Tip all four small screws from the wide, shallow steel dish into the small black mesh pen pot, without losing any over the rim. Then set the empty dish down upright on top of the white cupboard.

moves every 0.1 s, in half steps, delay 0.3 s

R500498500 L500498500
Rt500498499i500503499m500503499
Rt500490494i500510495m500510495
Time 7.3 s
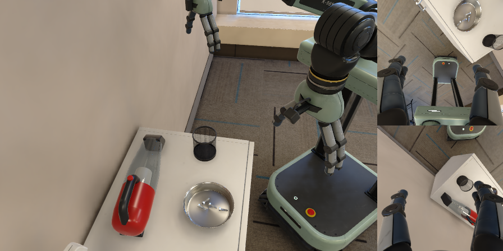C545 R499610460500600500553500415126t500425646i512574647m488574647e521559465 L548610348500600500447500585126t500575645i512426647m488426647e568558359

Rt500481487i500520488m500520488
Rt500476482i500525484m500525484 L502498499
R502498499t500481485i500521486m500521486
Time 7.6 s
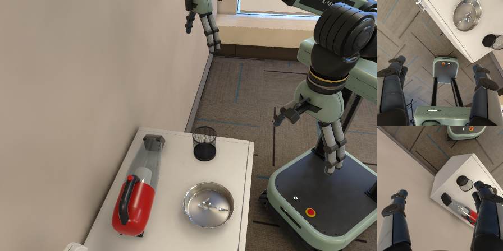C545 R499610460500600500553500415126t500424645i512575646m488575646e521559465 L548610348500600500447500585126t500575645i512426647m488426647e568558359

hold
hold
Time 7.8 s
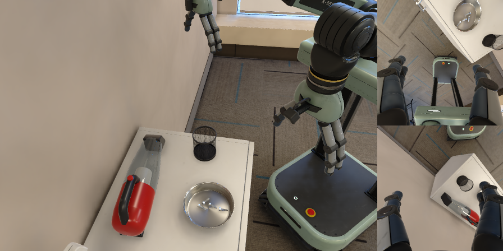C545 R499610460500600500553500415126t500413638i512586640m488586640e521559465 L548610348500600500447500585126t500575645i512426647m488426647e568558359

hold
R501500496t500501500i500499500m500499500 L501498496
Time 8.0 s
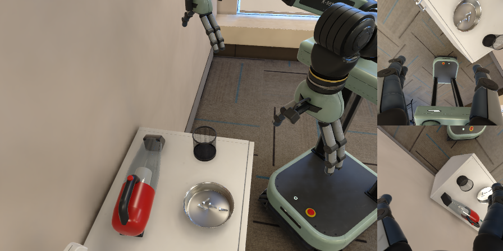C545 R499610460500600500553500415126t500401628i512600631m488600631e521559465 L548610348500600500447500585126t500575645i512426647m488426647e568558359

R501504475501502502500t500505504i500494503m500494503 L506498478499496502500
R500512446499504502500 L517500454497490505500
R501522411497506505500t500505504 L530500426497484505500
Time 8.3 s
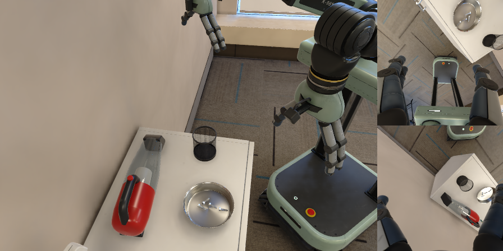C545 R499610460500600500553500415126t500398626i512602629m488602629e521559465 L548610348500600500447500585126t500575645i512426647m488426647e568558359

R500530384498506507500t500504504i500495503m500495503 L543500408497480505500
R501536367496508509500t500504504i500495503m500495503 L557498396497478505500
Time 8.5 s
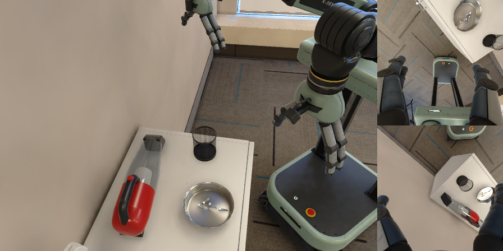C545 R499610460500600500553500415126t500400627i512600630m488600630e521559465 L548610347500600500446500584126t500575645i512426647m488426647e569558359

R501538359496508509500t500501501i500499500m500499500 L567498397499476502500
R501540359496510509500t500505503i500496503m500496503 L566498408498478501500
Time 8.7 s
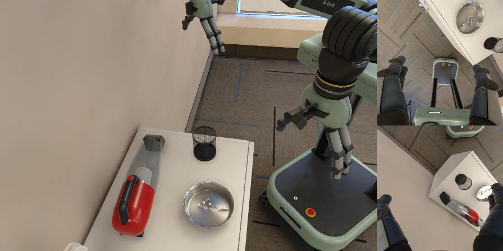C545 R499612454499600500552500415126t500403630i512596632m488596632e522560460 L550610343498600499443500582126t500575645i512426647m488426647e571558355

R501544359496510509500t500501501i500501500m500501500 L558498424498482501500
R501546359495510512500t500506504i500496503m500496503 L540498450
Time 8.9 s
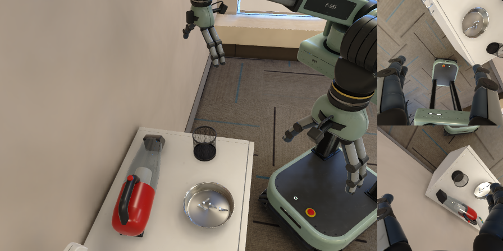C545 R499614444497600499550501414126t500405632i512594634m488594634e522563452 L553610335497600498439500579126t500575645i512426647m488426647e574558349

R502550361495510512500t500509505i500493503m500493503 L522498473500494500500
R502550361495510512500t500511506i500491504m500491504
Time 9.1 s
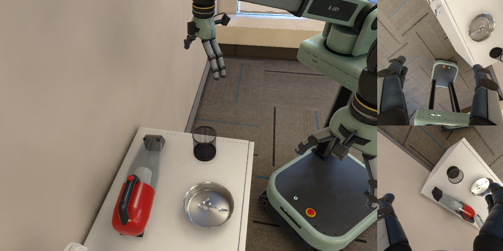C545 R499618433494600499548501412126t500406633i512593634m488593634e523565444 L559610327497600498434499575126t500575645i512426647m488426647e579558343

R500554363495510512500t500496498i500502499m500502499
R500556363493512512500i500505497m500505497
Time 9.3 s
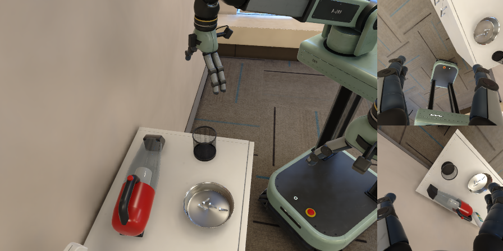C545 R498621423492600498546502411126t500408634i512593635m488592635e524568435 L563610322497600497431500572126t500575645i512426647m488426647e582558339

R501562367493512512500
R502566369493512514500
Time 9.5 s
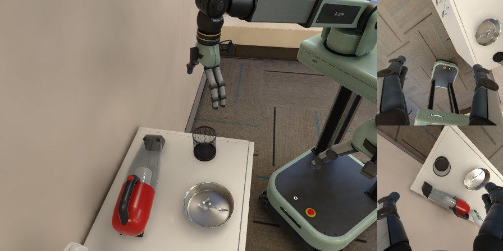C545 R498626409488599497542503409126t500416639i512586638m488586638e526573422 L564610321497600498430499572126t500575645i512426647m488426647e583558338

R502572371493512514500
R502578375494514516500
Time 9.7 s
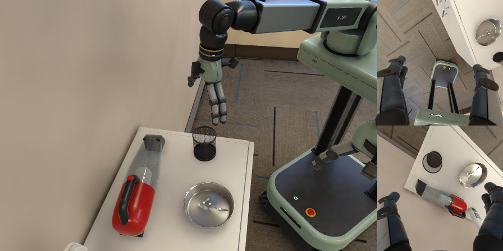C545 R498630401486599497540503409126t500411636i512589637m488589637e527575417 L564610321497600498430500572126t500575645i512426647m488426647e583558337

R503584379492516517500
R503594387493516519500
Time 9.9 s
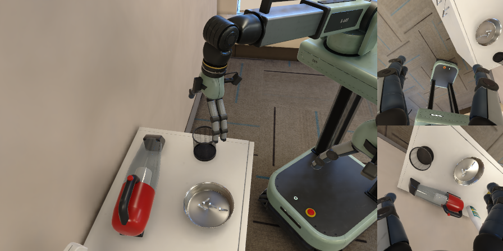C545 R498635391482598496537502407126t500408634i512591635m488591635e528580409 L564610321497600498430500572126t500575645i512426647m488426647e583558337

R503602396493518519500
R501614413491518521500
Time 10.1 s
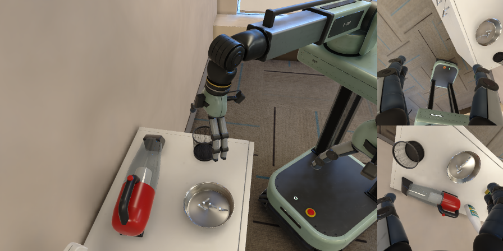C545 R498640381478597495534503406126t500407634i512592635m488592635e530585401 L564610321497600498430500572126t500575645i512426647m488426647e583558337

R503620427491520521500
R503616449491518519500
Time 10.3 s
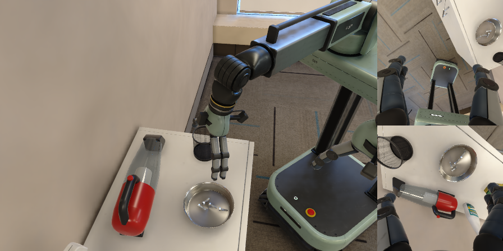C545 R498647372474596494529502404126t500407634i512592635m488592635e532592393 L564610321497600498430500572126t500575645i512426647m488426647e583558338

R504600468492516517500
R502568485495510512500
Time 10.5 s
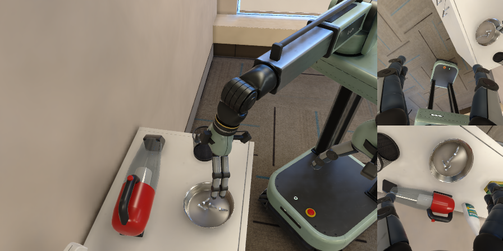C545 R498658363467594494523502403126t500407634i512592635m488592635e536604384 L564610321497600498430500572126t500575645i512426647m488426647e583558338

hold
hold
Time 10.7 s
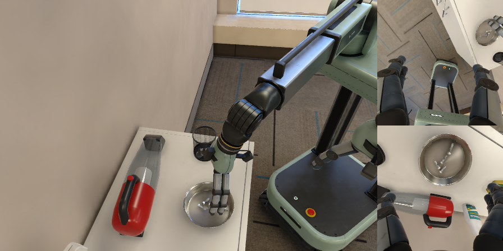C545 R498665360463593494519501402126t500407634i512592635m488592635e537609382 L564610321497600498430500572126t500575645i512426647m488426647e583558338

hold
hold
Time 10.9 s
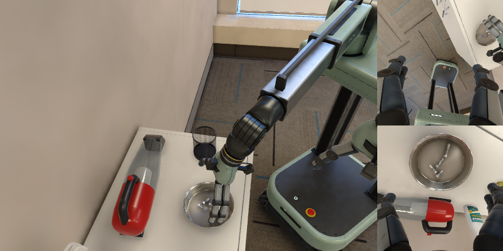C545 R498672358459591494515500401126t500407634i512592635m488592635e539615381 L564610321497600498430500572126t500575645i512426647m488426647e583558338

R500498500
hold
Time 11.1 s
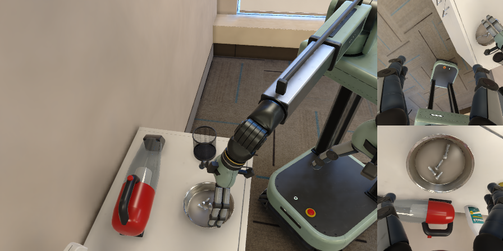C545 R498674358458591494514500401126t500407634i512592635m488592635e540617380 L564610321497600498430500572126t500575645i512426647m488426647e583558338

hold
hold
R500496500 L501496502
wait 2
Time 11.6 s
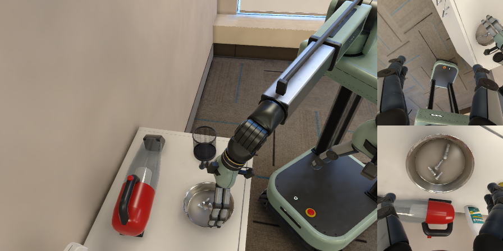C545 R498674357458591494515500401126t500407634i512592635m488592635e540617380 L564610321497600498430500572126t500575645i512426647m488426647e583558338

R502520501
R504544501
R504564501
R504570501500502500500
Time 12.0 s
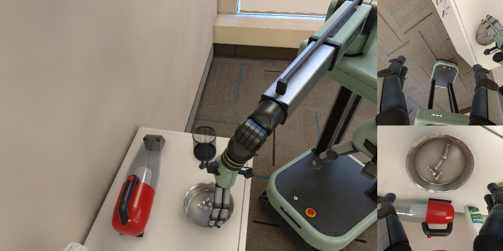C545 R498674357458591494515500401126t500407634i512592635m488592635e540617380 L564610321497600498430500572126t500575645i512426647m488426647e583558338

R502558499
R502544501
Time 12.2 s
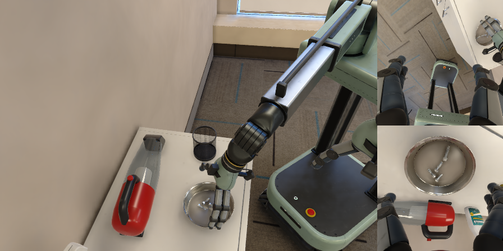C545 R498677357458591494515500401126t500407634i512592635m488592635e540619380 L564610321497600498430500572126t500575645i512426647m488426647e583558338

R502524499
R502512501
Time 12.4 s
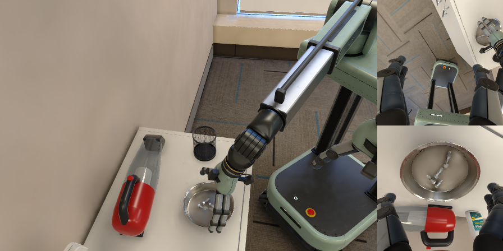C545 R499683357458591494514500401126t500407634i512592635m488592635e540624380 L564610321497600498430500572126t500575645i512426647m488426647e583558338

hold
Rt500507505i500495504m500495504
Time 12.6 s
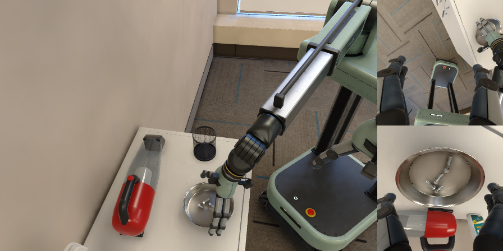C545 R499686357458591494514500401126t500407634i512592635m488592635e540627380 L564610321497600498430500572126t500575645i512426647m488426647e583558338

hold
hold
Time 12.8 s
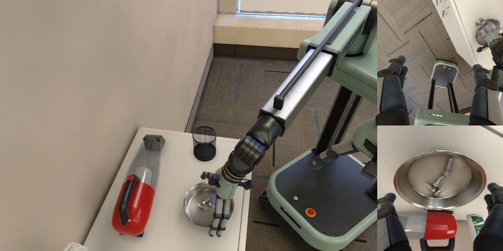C545 R499687357458591494514500401126t500407634i512592635m488592635e540628380 L564610321497600498430500572126t500575645i512426647m488426647e583558338

Rt500506504i500495504m500495504
Rt500505503i500495503m500495503
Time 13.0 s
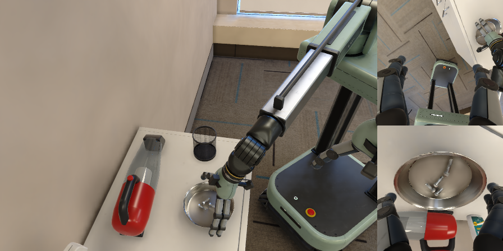C545 R499688357458591494514500401126t500411637i512589637m488589637e540629380 L564610321497600498430500572126t500575645i512426647m488426647e583558338

Rt500505503i500495503m500495503
Rt500504503i500494504m500494504
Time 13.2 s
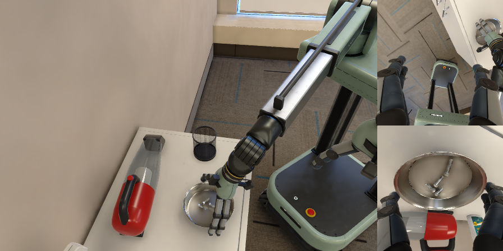C545 R499688357458591494514500401126t500414639i512587638m488587638e540629380 L564610321497600498430500572126t500575645i512426647m488426647e583558338

Rt500501500
Rt500499499i500501500m500496503
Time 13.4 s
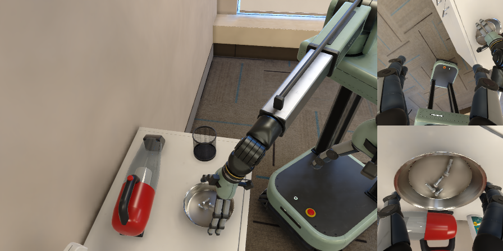C545 R499688357458591494514500401126t500417641i512584640m488584640e540629380 L564610321497600498430500572126t500575645i512426647m488426647e583558338

Rt500501500i500498501m500499500
Rt500513506i500489505m500491504
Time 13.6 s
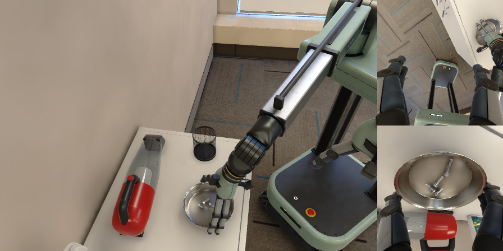C545 R499688357458591494514500401126t500418642i512583641m488582642e540629380 L564610321497600498430500572126t500575645i512426647m488426647e583558338

Rt500526509i500479508m500482506
Rt500535510i500472509m500474508
R498500501
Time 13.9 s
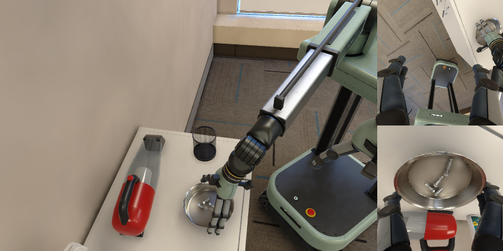C545 R499687357458591494514500401126t500418641i512583642m488580643e540629380 L564610321497600498430500572126t500575645i512426647m488426647e583558338

Ri500473508m500474507
hold
Ri500474508
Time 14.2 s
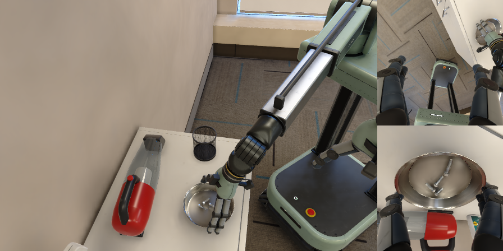C545 R499687357458591494514500401126t500420643i512581643m488579644e540629380 L564610321497600498430500572126t500575645i512426647m488426647e583558338

hold
hold
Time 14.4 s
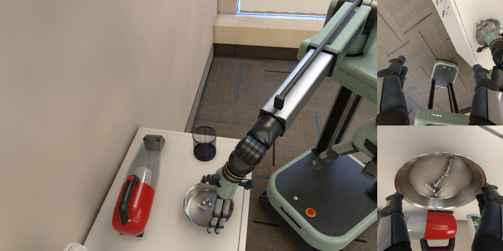C545 R499687357458591494514500401126t500420643i512580643m488579644e540629380 L564610321497600498430500572126t500575645i512426647m488426647e583558338

R499486502
R499470502498504501500
R498446509498516499500
R502428516499530496500
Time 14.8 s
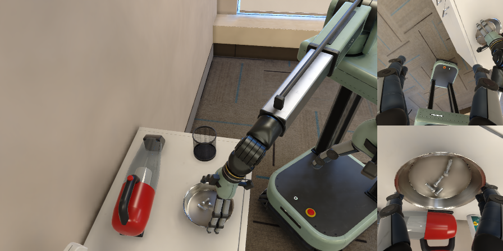C545 R499687357458591495514500401126t500420643i512580643m488578644e540629380 L564610321497600498430500572126t500575645i512426647m488426647e583558338

R510420528499536488500
R515424540501538479500
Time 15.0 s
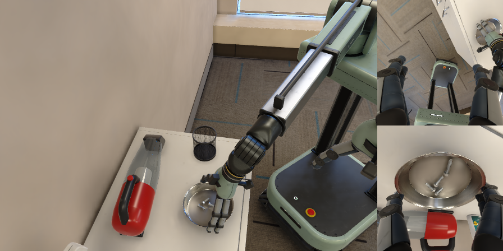C545 R499687358458591495513500401126t500420643i512580643m488578644e540628380 L564610321497600498430500572126t500575645i512426647m488426647e583558338

R519430547499538471500
R518436551497538468500
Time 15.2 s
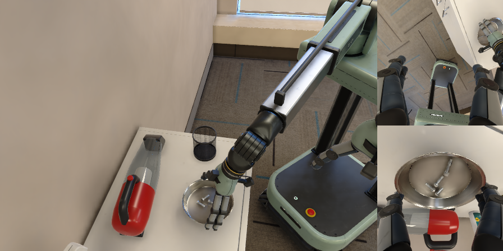C545 R499682358458591496508500400126t500420643i512580643m488578644e540624380 L564610321497600498430500572126t500575645i512426647m488426647e583558338

R517440554495538466500
R515444554493538467500
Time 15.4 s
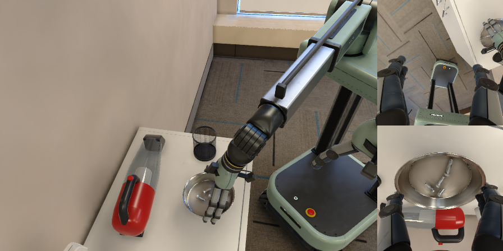C545 R500676361462592500497499400126t500420643i512580643m488578644e539618380 L564610321497600498430500572126t500575645i512426647m488426647e583558338

R512446553491536467500
R508450552489536468500
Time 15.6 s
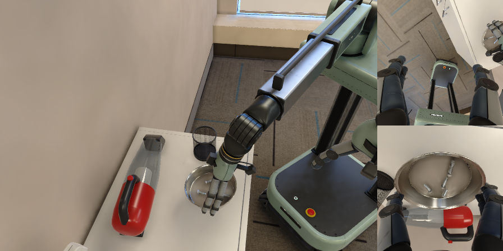C545 R501671365470595503487499401126t500420643i512580643m488578644e536612382 L564610321497600498430500572126t500575645i512426647m488426647e583558338

R505454550490536470500
R501458549488536470500
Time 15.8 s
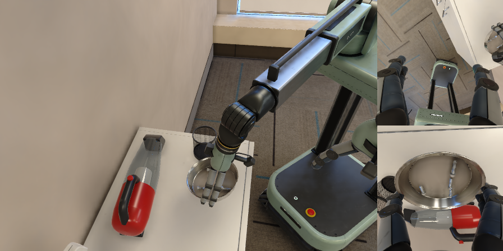C545 R503667369479598504477499403126t500420643i512580643m488578644e533608385 L564610321497600498430500572126t500575645i512426647m488426647e583558338

R498464546486536473500
R494470541487532475500
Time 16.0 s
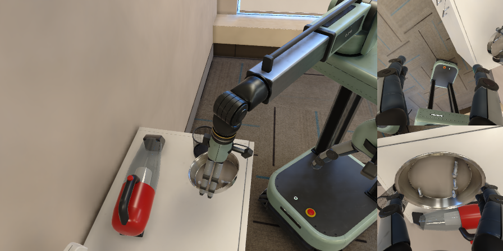C545 R504664373488599503468499405126t500420643i512580643m488578644e529604388 L564610321497600498430500572126t500575645i512426647m488426647e583558338

R496478530491522482500
hold
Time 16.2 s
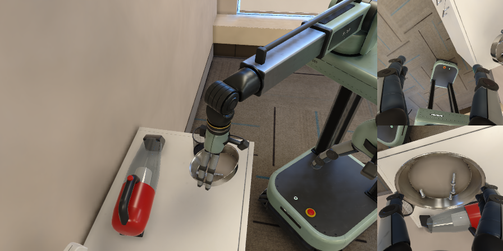C545 R504660377498600500456499410126t500420643i512580643m488578644e523600395 L564610321497600498430500572126t500575645i512426647m488426647e583558338

R500492506
R501494502499502498500
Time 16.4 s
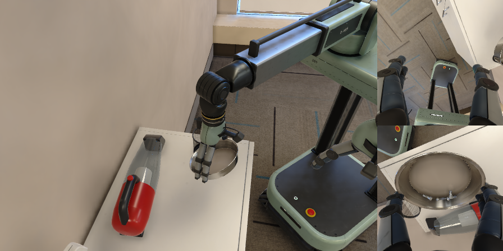C545 R504658380503600498450499413126t500420643i512580643m488578644e522599397 L564610321497600498430500572126t500575645i512426647m488426647e583558338

hold
hold
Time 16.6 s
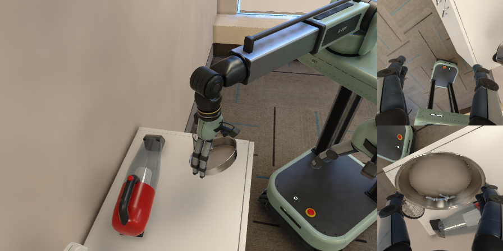C545 R504657382507600495446500416126t500420643i512580643m488578644e519598400 L564610321497600498430500572126t500575645i512426647m488426647e583558338

R497492511497508495500
R493488521491516488500
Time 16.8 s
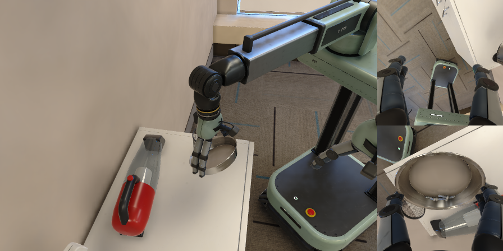C545 R504657382507600495446500416126t500420643i512580643m488578644e519598400 L564610321497600498430500572126t500575645i512426647m488426647e583558338

R491482536485526481500
R494480545481532476500
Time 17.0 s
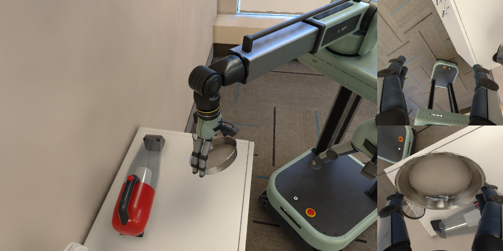C545 R504657382507600495446500416126t500420643i512580643m488578644e519598400 L564610321497600498430500572126t500575645i512426647m488426647e583558338

R498480554479536475500
R502482560477538475500
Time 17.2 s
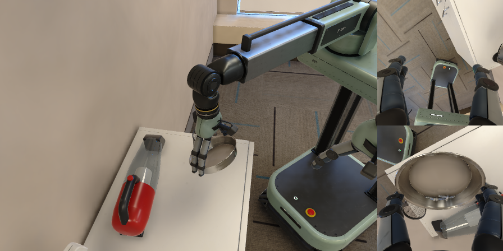C545 R503657383509599494443500418126t500420643i512580643m488578644e518598402 L564610321497600498430500572126t500575645i512426647m488426647e583558338

R506486561475538478500
R506488561473538478500
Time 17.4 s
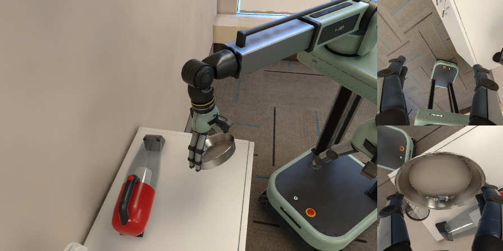C545 R503656386514598488437500422126t500420643i512580643m488578644e515597407 L564610321497600498430500572126t500575645i512426647m488426647e583558338

R507490556473538478500
R506492552471538479500
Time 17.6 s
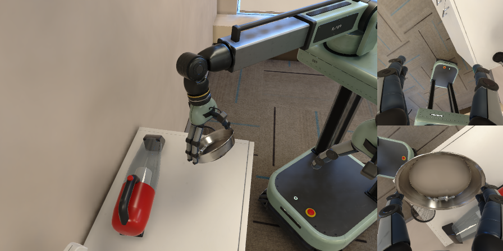C545 R503654391520596479428500431126t500420643i512580643m488578644e512598419 L564610321497600498430500572126t500575645i512426647m488426647e583558338

R502494547470534479500
R499496542466526480500
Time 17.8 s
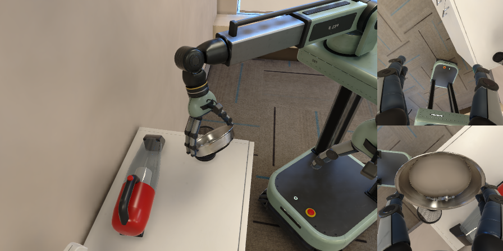C545 R503654394522594472423499437126t500420643i512580643m488578644e512598423 L564610321497600498430500572126t500575645i512426647m488426647e583558338

R495500536463518479500
R492502531461510479500
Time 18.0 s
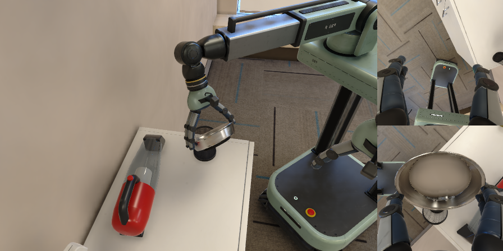C545 R504653398524590463416500445126t500420643i512580643m488578644e512600431 L564610321497600498430500572126t500575645i512426647m488426647e583558338

R491502527462504481500
R490502523464500483500
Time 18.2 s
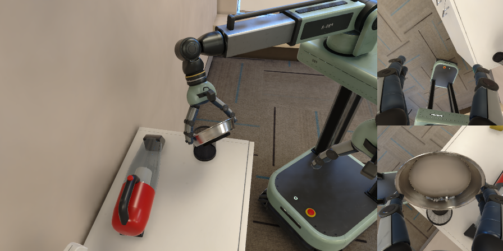C545 R504653401525585454412500452126t500420643i512580643m488578644e512602439 L564610321497600498430500572126t500575645i512426647m488426647e583558338

R491502521467500486500
R491502519472500487500
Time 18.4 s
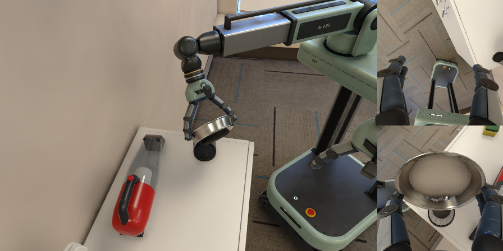C545 R503653404529577443410500456126t500420643i512580643m488578644e509608448 L564610321497600498430500572126t500575645i512426647m488426647e583558338

R493502519474500486500
R493500519475500486500t500534508i500476507m500475507
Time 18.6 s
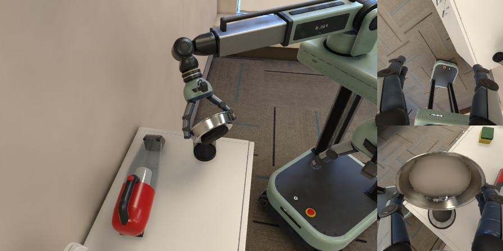C545 R502653405532570436410500456126t500420643i512580643m488578644e507611453 L564610321497600498430500572126t500575645i512426647m488426647e583558338

R493502519476500488500
R492500517474500488500
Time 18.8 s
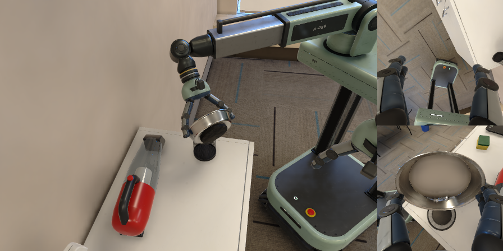C545 R502654406533565432410500456126t500420643i512580643m488578644e506613455 L564610321497600498430500572126t500575645i512426647m488426647e583558338

R492502517474500488500
R492500517474500488500
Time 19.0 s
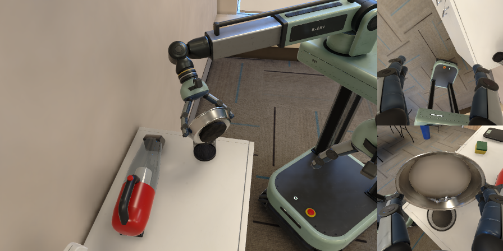C545 R501654407536559428410500456126t500420643i512580643m488579644e504616458 L564610321497600498430500572126t500575645i512426647m488426647e583558338

R493500519476500488500
R495500518476500488500
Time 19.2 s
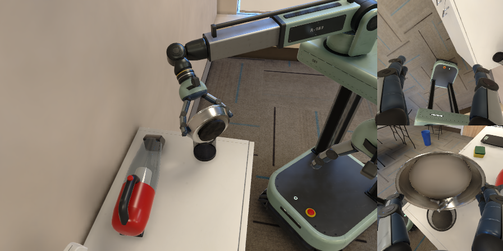C545 R501654409538553424410500456126t500420643i512580643m488579643e502619461 L564610321497600498430500572126t500575645i512426647m488426647e583558338

R493498519474500488500
R493500519474500486500
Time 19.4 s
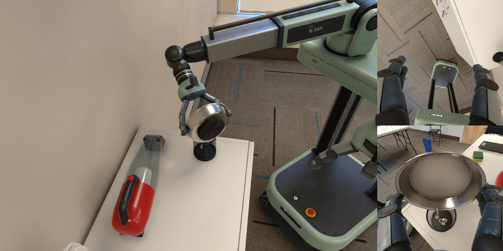C545 R500654410539546421410500456126t500420643i512580642m488579643e501623463 L564610321497600498430500572126t500575645i512426647m488426647e583558338

R493500519474500486500
R492500517474500488500
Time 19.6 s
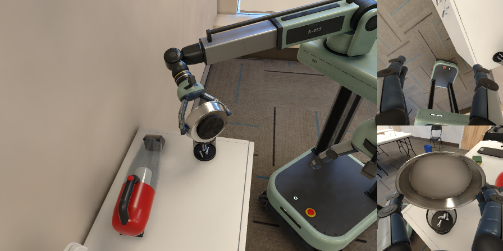C545 R500654411541540418410500456126t500420643i512580642m488579643e499626466 L564610321497600498430500572126t500575645i512426647m488426647e583558338

R495500512481500491500
hold
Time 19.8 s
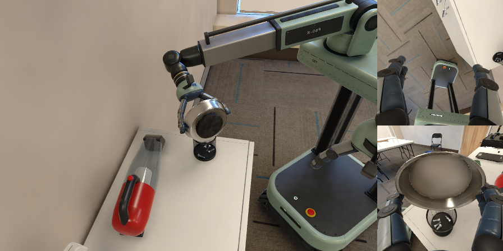C545 R499654412542533415410500456126t500420643i512580642m488579643e498630468 L564610321497600498430500572126t500575645i512426647m488426647e583558338

R499498504
hold
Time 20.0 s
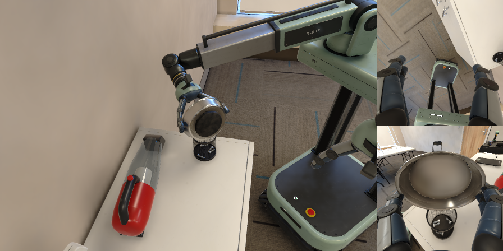C545 R498654414543526413410500456126t500420643i512580642m488579643e497634470 L564610321497600498430500572126t500575645i512426647m488426647e583558338

hold
hold
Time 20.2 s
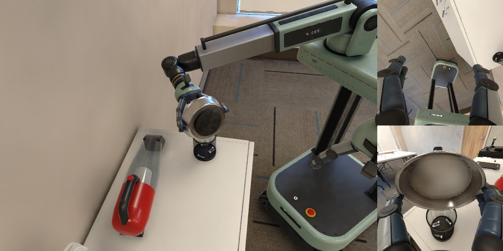C545 R498654414543521412410500456126t500420643i512580642m488579643e496636471 L564610321497600498430500572126t500575645i512426647m488426647e583558338

R501492487505494505500
R501484475515488508500
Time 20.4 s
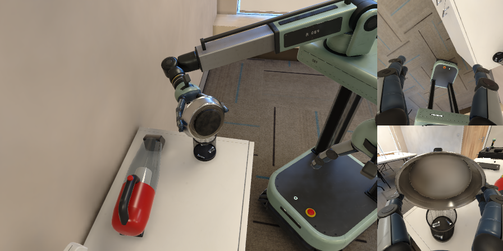C545 R498654414543520412410500456126t500420643i512580642m488579643e496637471 L564610321497600498430500572126t500575645i512426647m488426647e583558338

R503476456523480515500
R506472445530476519500 L502498499
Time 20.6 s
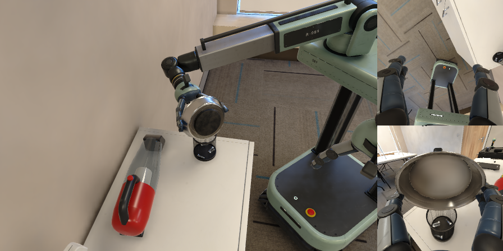C545 R498654415543521412410500456126t500420643i512580642m488579643e496637472 L564610321497600498430500572126t500575645i512426647m488426647e583558338

R516472438533472522500
R528474436535472524500
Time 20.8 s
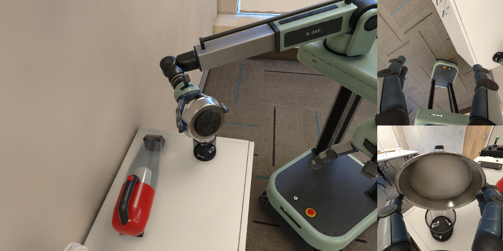C545 R498653412547527416413500452126t500420643i512580642m488579643e494632467 L564610321497600498430500572126t500575645i512426647m488426647e583558338

R537478438536470526500
R542480441534470528500
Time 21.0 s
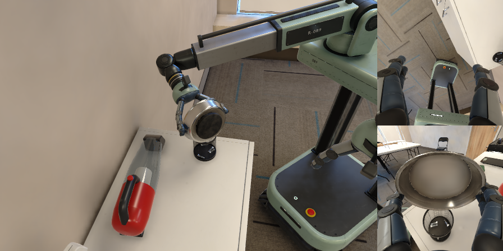C545 R498652408550534420415500447126t500420643i512580642m488579643e493629464 L564610321497600498430500572126t500575645i512426647m488426647e583558338

R545484442533470529500
R544488447531470531500
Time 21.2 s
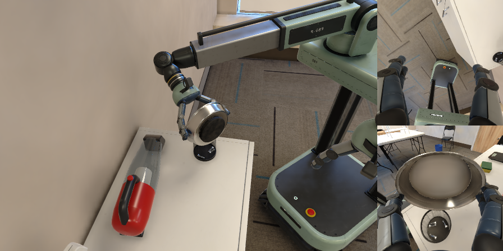C545 R501650404553544428420500441126t500421643i512580642m488579643e492623456 L564610321497600498430500572126t500575645i512426647m488426647e583558338

R542492449529470531500
R539494452530470533500
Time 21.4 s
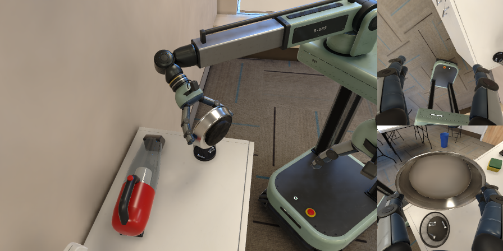C545 R505649398555557439426500433126t500421643i512580642m488579643e495613443 L564610321497600498430500572126t500575645i512426647m488426647e583558338

R535500453528470534500
R531502454526470534500
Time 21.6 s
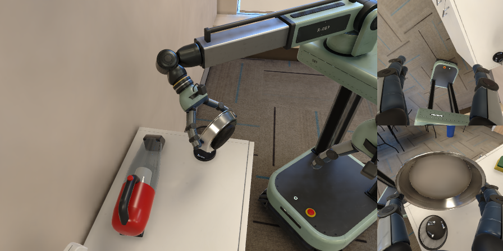C545 R507649395555564446430500428126t500421643i512580642m488579643e496611439 L564610321497600498430500572126t500575645i512426647m488426647e583558338

R526506458524470537500
R520510459523470537500
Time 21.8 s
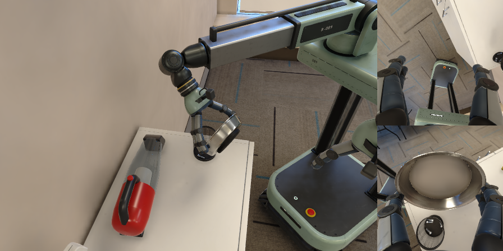C545 R510649392553573456436500423126t500421643i512580642m488579643e500606431 L564610321497600498430500572126t500575645i512426647m488426647e583558338

R516514460523470537500
R510518462521470538500
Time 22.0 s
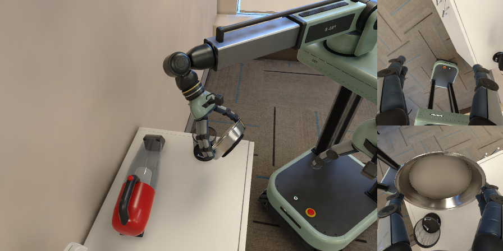C545 R512650388549580466443500418126t500421643i512580642m488579643e504603423 L564610321497600498430500572126t500575645i512426647m488426647e583558338

R504520462519470540500
R500522461517470541500
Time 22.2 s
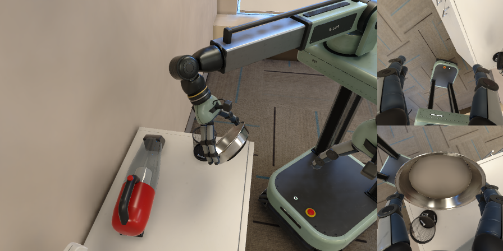C545 R514652385541588477451500413126t500421643i512580642m488579643e510599413 L564610321497600498430500572126t500575645i512426647m488426647e583558338

R493526460515470541500
R489528459513470542500
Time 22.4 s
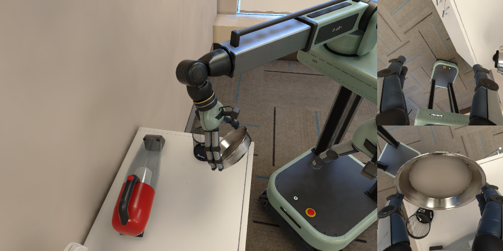C545 R514654382533593485459500409126t500421643i512580642m488579643e514599406 L564610321497600498430500572126t500575645i512426647m488426647e583558338

R485532459511468542500
R480534456510468543500
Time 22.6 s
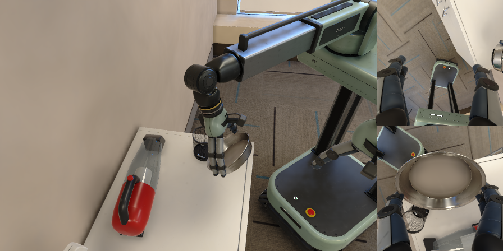C545 R514655380526596490464500407126t500421643i512580642m488579643e517598403 L564610321497600498430500572126t500575645i512426647m488426647e583558338

R475538455510470543500
R470540452508470544500
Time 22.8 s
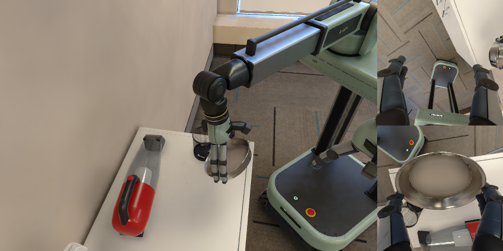C545 R513658377516599495472500404126t500421643i512580642m488579643e521599398 L564610321497600498430500572126t500575645i512426647m488426647e583558338

R468544449506470544500
R465544447504470545500
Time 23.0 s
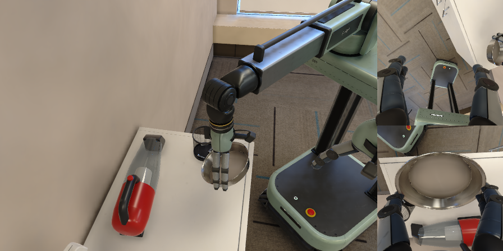C545 R511661374505600498480499402126t500421643i512580642m488579643e525601393 L564610321497600498430500572126t500575645i512426647m488426647e583558338

R463548448502470545500
R463550448499470544500
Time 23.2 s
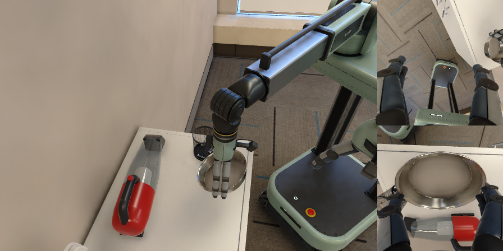C545 R508665370494600501488500401126t500421643i512580642m488579643e529603388 L564610321497600498430500572126t500575645i512426647m488426647e583558338

R467558453497470542500
R475564461495474536500
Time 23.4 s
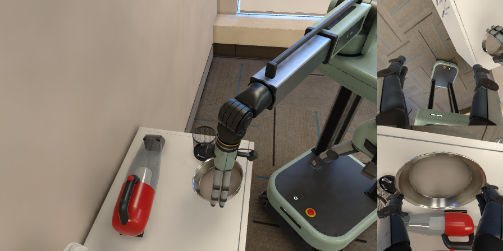C545 R505668366482598501496500400126t500421643i512580642m488579643e532607385 L564610321497600498430500572126t500575645i512426647m488426647e583558338

R485570475497482526500
R492570488498490515500
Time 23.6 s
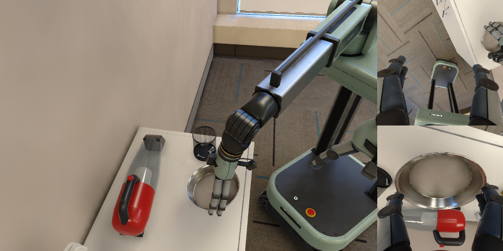C545 R501674361469595498506500400126t500421643i512580642m488579643e537614381 L564610321497600498430500572126t500575645i512426647m488426647e583558338

R497560495
R499544498t500525508i500481507m500481507
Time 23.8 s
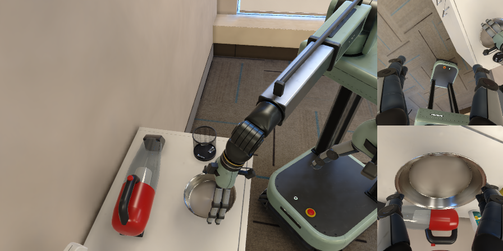C545 R500678358462592496511500401126t500421643i512580642m488579643e538618380 L564610321497600498430500572126t500575645i512426647m488426647e583558338

R500524500t500508504i500494503m500494503
Rt500499499i500501499m500501499
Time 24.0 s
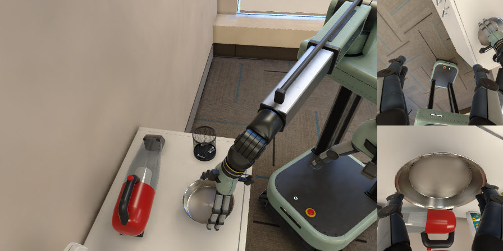C545 R499683357459591495514500401126t500421643i512580642m488579643e540624380 L564610321497600498430500572126t500575645i512426647m488426647e583558338

Rt500497498i500503498m500503498
Rt500496497i500505496m500505496
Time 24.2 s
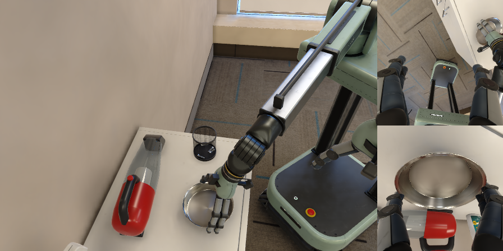C545 R499687357458591494514500401126t500420642i512581642m488579643e540628380 L564610321497600498430500572126t500575645i512426647m488426647e583558338

Rt500484487i500517489m500516489
R501500502t500485488i500517489m500516489
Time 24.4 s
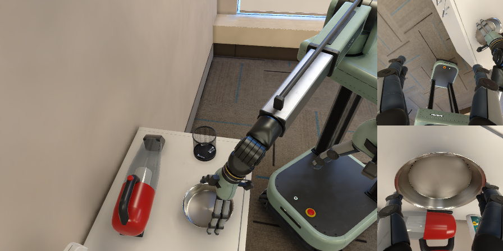C545 R499687357458591494514500401126t500418642i512582642m488581643e540629380 L564610321497600498430500572126t500575645i512426647m488426647e583558338

Rt500490493i500509495m500509494
Rt500498499i500499500
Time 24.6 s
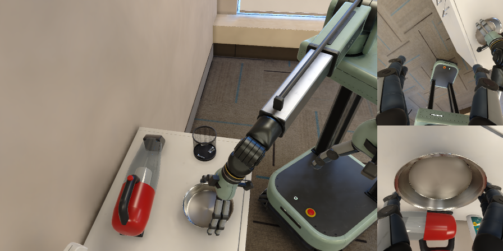C545 R499688357458591494514500401126t500416640i512584640m488583641e540629380 L564610321497600498430500572126t500575645i512426647m488426647e583558338

Ri500496502
hold
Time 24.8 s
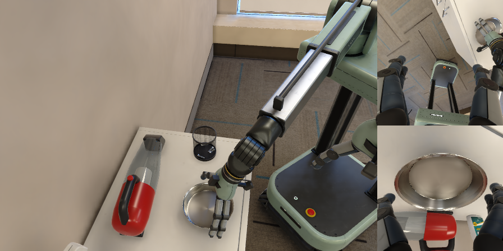C545 R499688357458591494514500401126t500404630i512598631m488595633e540629380 L564610321497600498430500572126t500575645i512426647m488426647e583558338

hold
hold
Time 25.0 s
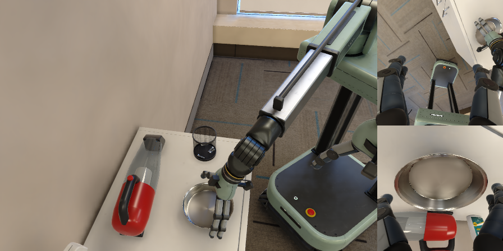C545 R499688357458591494514500401126t500404631i512596633m488594633e540629380 L564610321497600498430500572126t500575645i512426647m488426647e583558338

R501482502t500493494i500509495m500508495
R501464502
R500432500
R500404500
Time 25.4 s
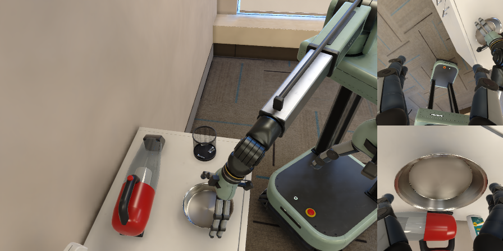C545 R499688357458591494514500401126t500405632i512594634m488594633e540629380 L564610321497600498430500572126t500575645i512426647m488426647e583558338

R500378500
R502370501
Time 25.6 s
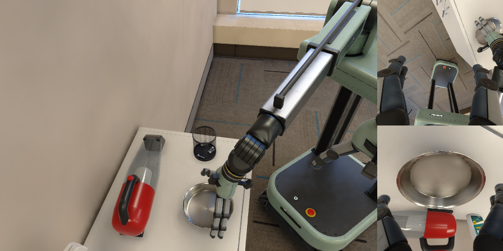C545 R499685357458591494514500401126t500399627i512602629m488601630e540628380 L564610321497600498430500572126t500575645i512426647m488426647e583558338

R502380501
R501402502
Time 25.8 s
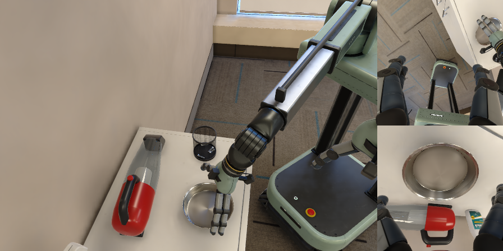C545 R499678357458591494514500401126t500398626i512603629m488602629e540623380 L564610321497600498430500572126t500575645i512426647m488426647e583558338

R500436500
hold
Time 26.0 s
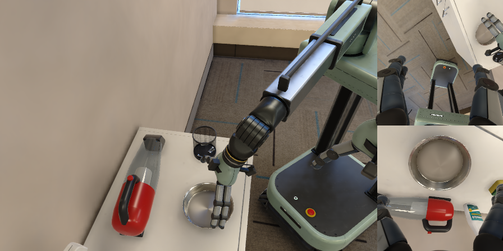C545 R499666357458591494514500401126t500398626i512603629m488602629e540610380 L564610321497600498430500572126t500575645i512426647m488426647e583558338

R501486502
hold
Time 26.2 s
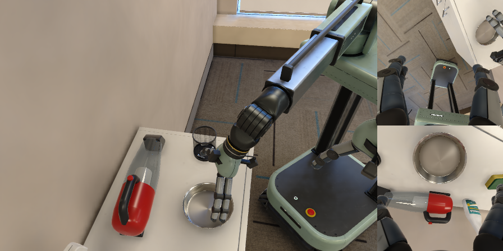C545 R499661357458591494514500401126t500398626i512603629m488602629e540607380 L564610321497600498430500572126t500575645i512426647m488426647e583558338

hold
hold
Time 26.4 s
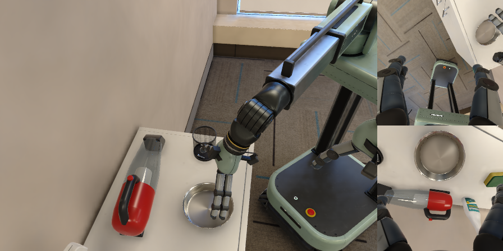C545 R499658357458591494514500401126t500398626i512603629m488602629e540604380 L564610321497600498430500572126t500575645i512426647m488426647e583558338

hold
R500498500
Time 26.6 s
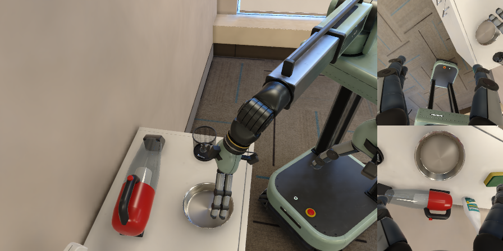C545 R499658357458591494514500401126t500398626i512603629m488602629e540604380 L564610321497600498430500572126t500575645i512426647m488426647e583558338

hold
hold
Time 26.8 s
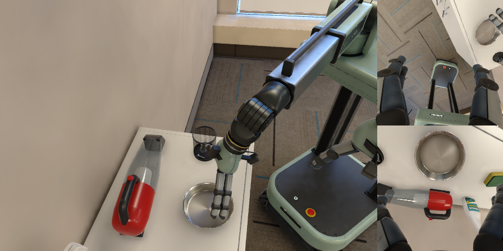C545 R499658357458591494514500401126t500398626i512603629m488602629e540603380 L564610321497600498430500572126t500575645i512426647m488426647e583558338

hold
hold
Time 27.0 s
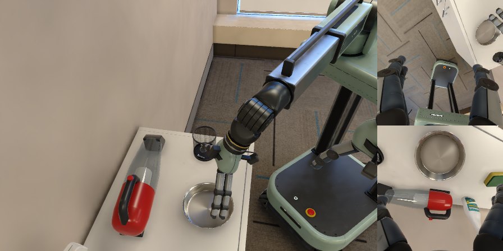C545 R499658357458591494514500401126t500398626i512603629m488602629e540603380 L564610321497600498430500572126t500575645i512426647m488426647e583558338

hold
hold
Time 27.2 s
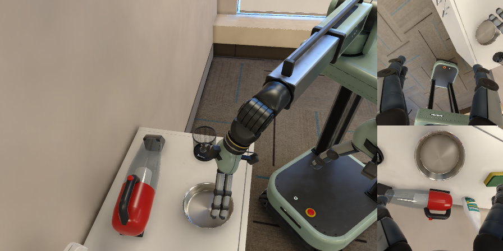C545 R499658357458591494514500401126t500398626i512603629m488602629e540603380 L564610321497600498430500572126t500575645i512426647m488426647e583558338

done
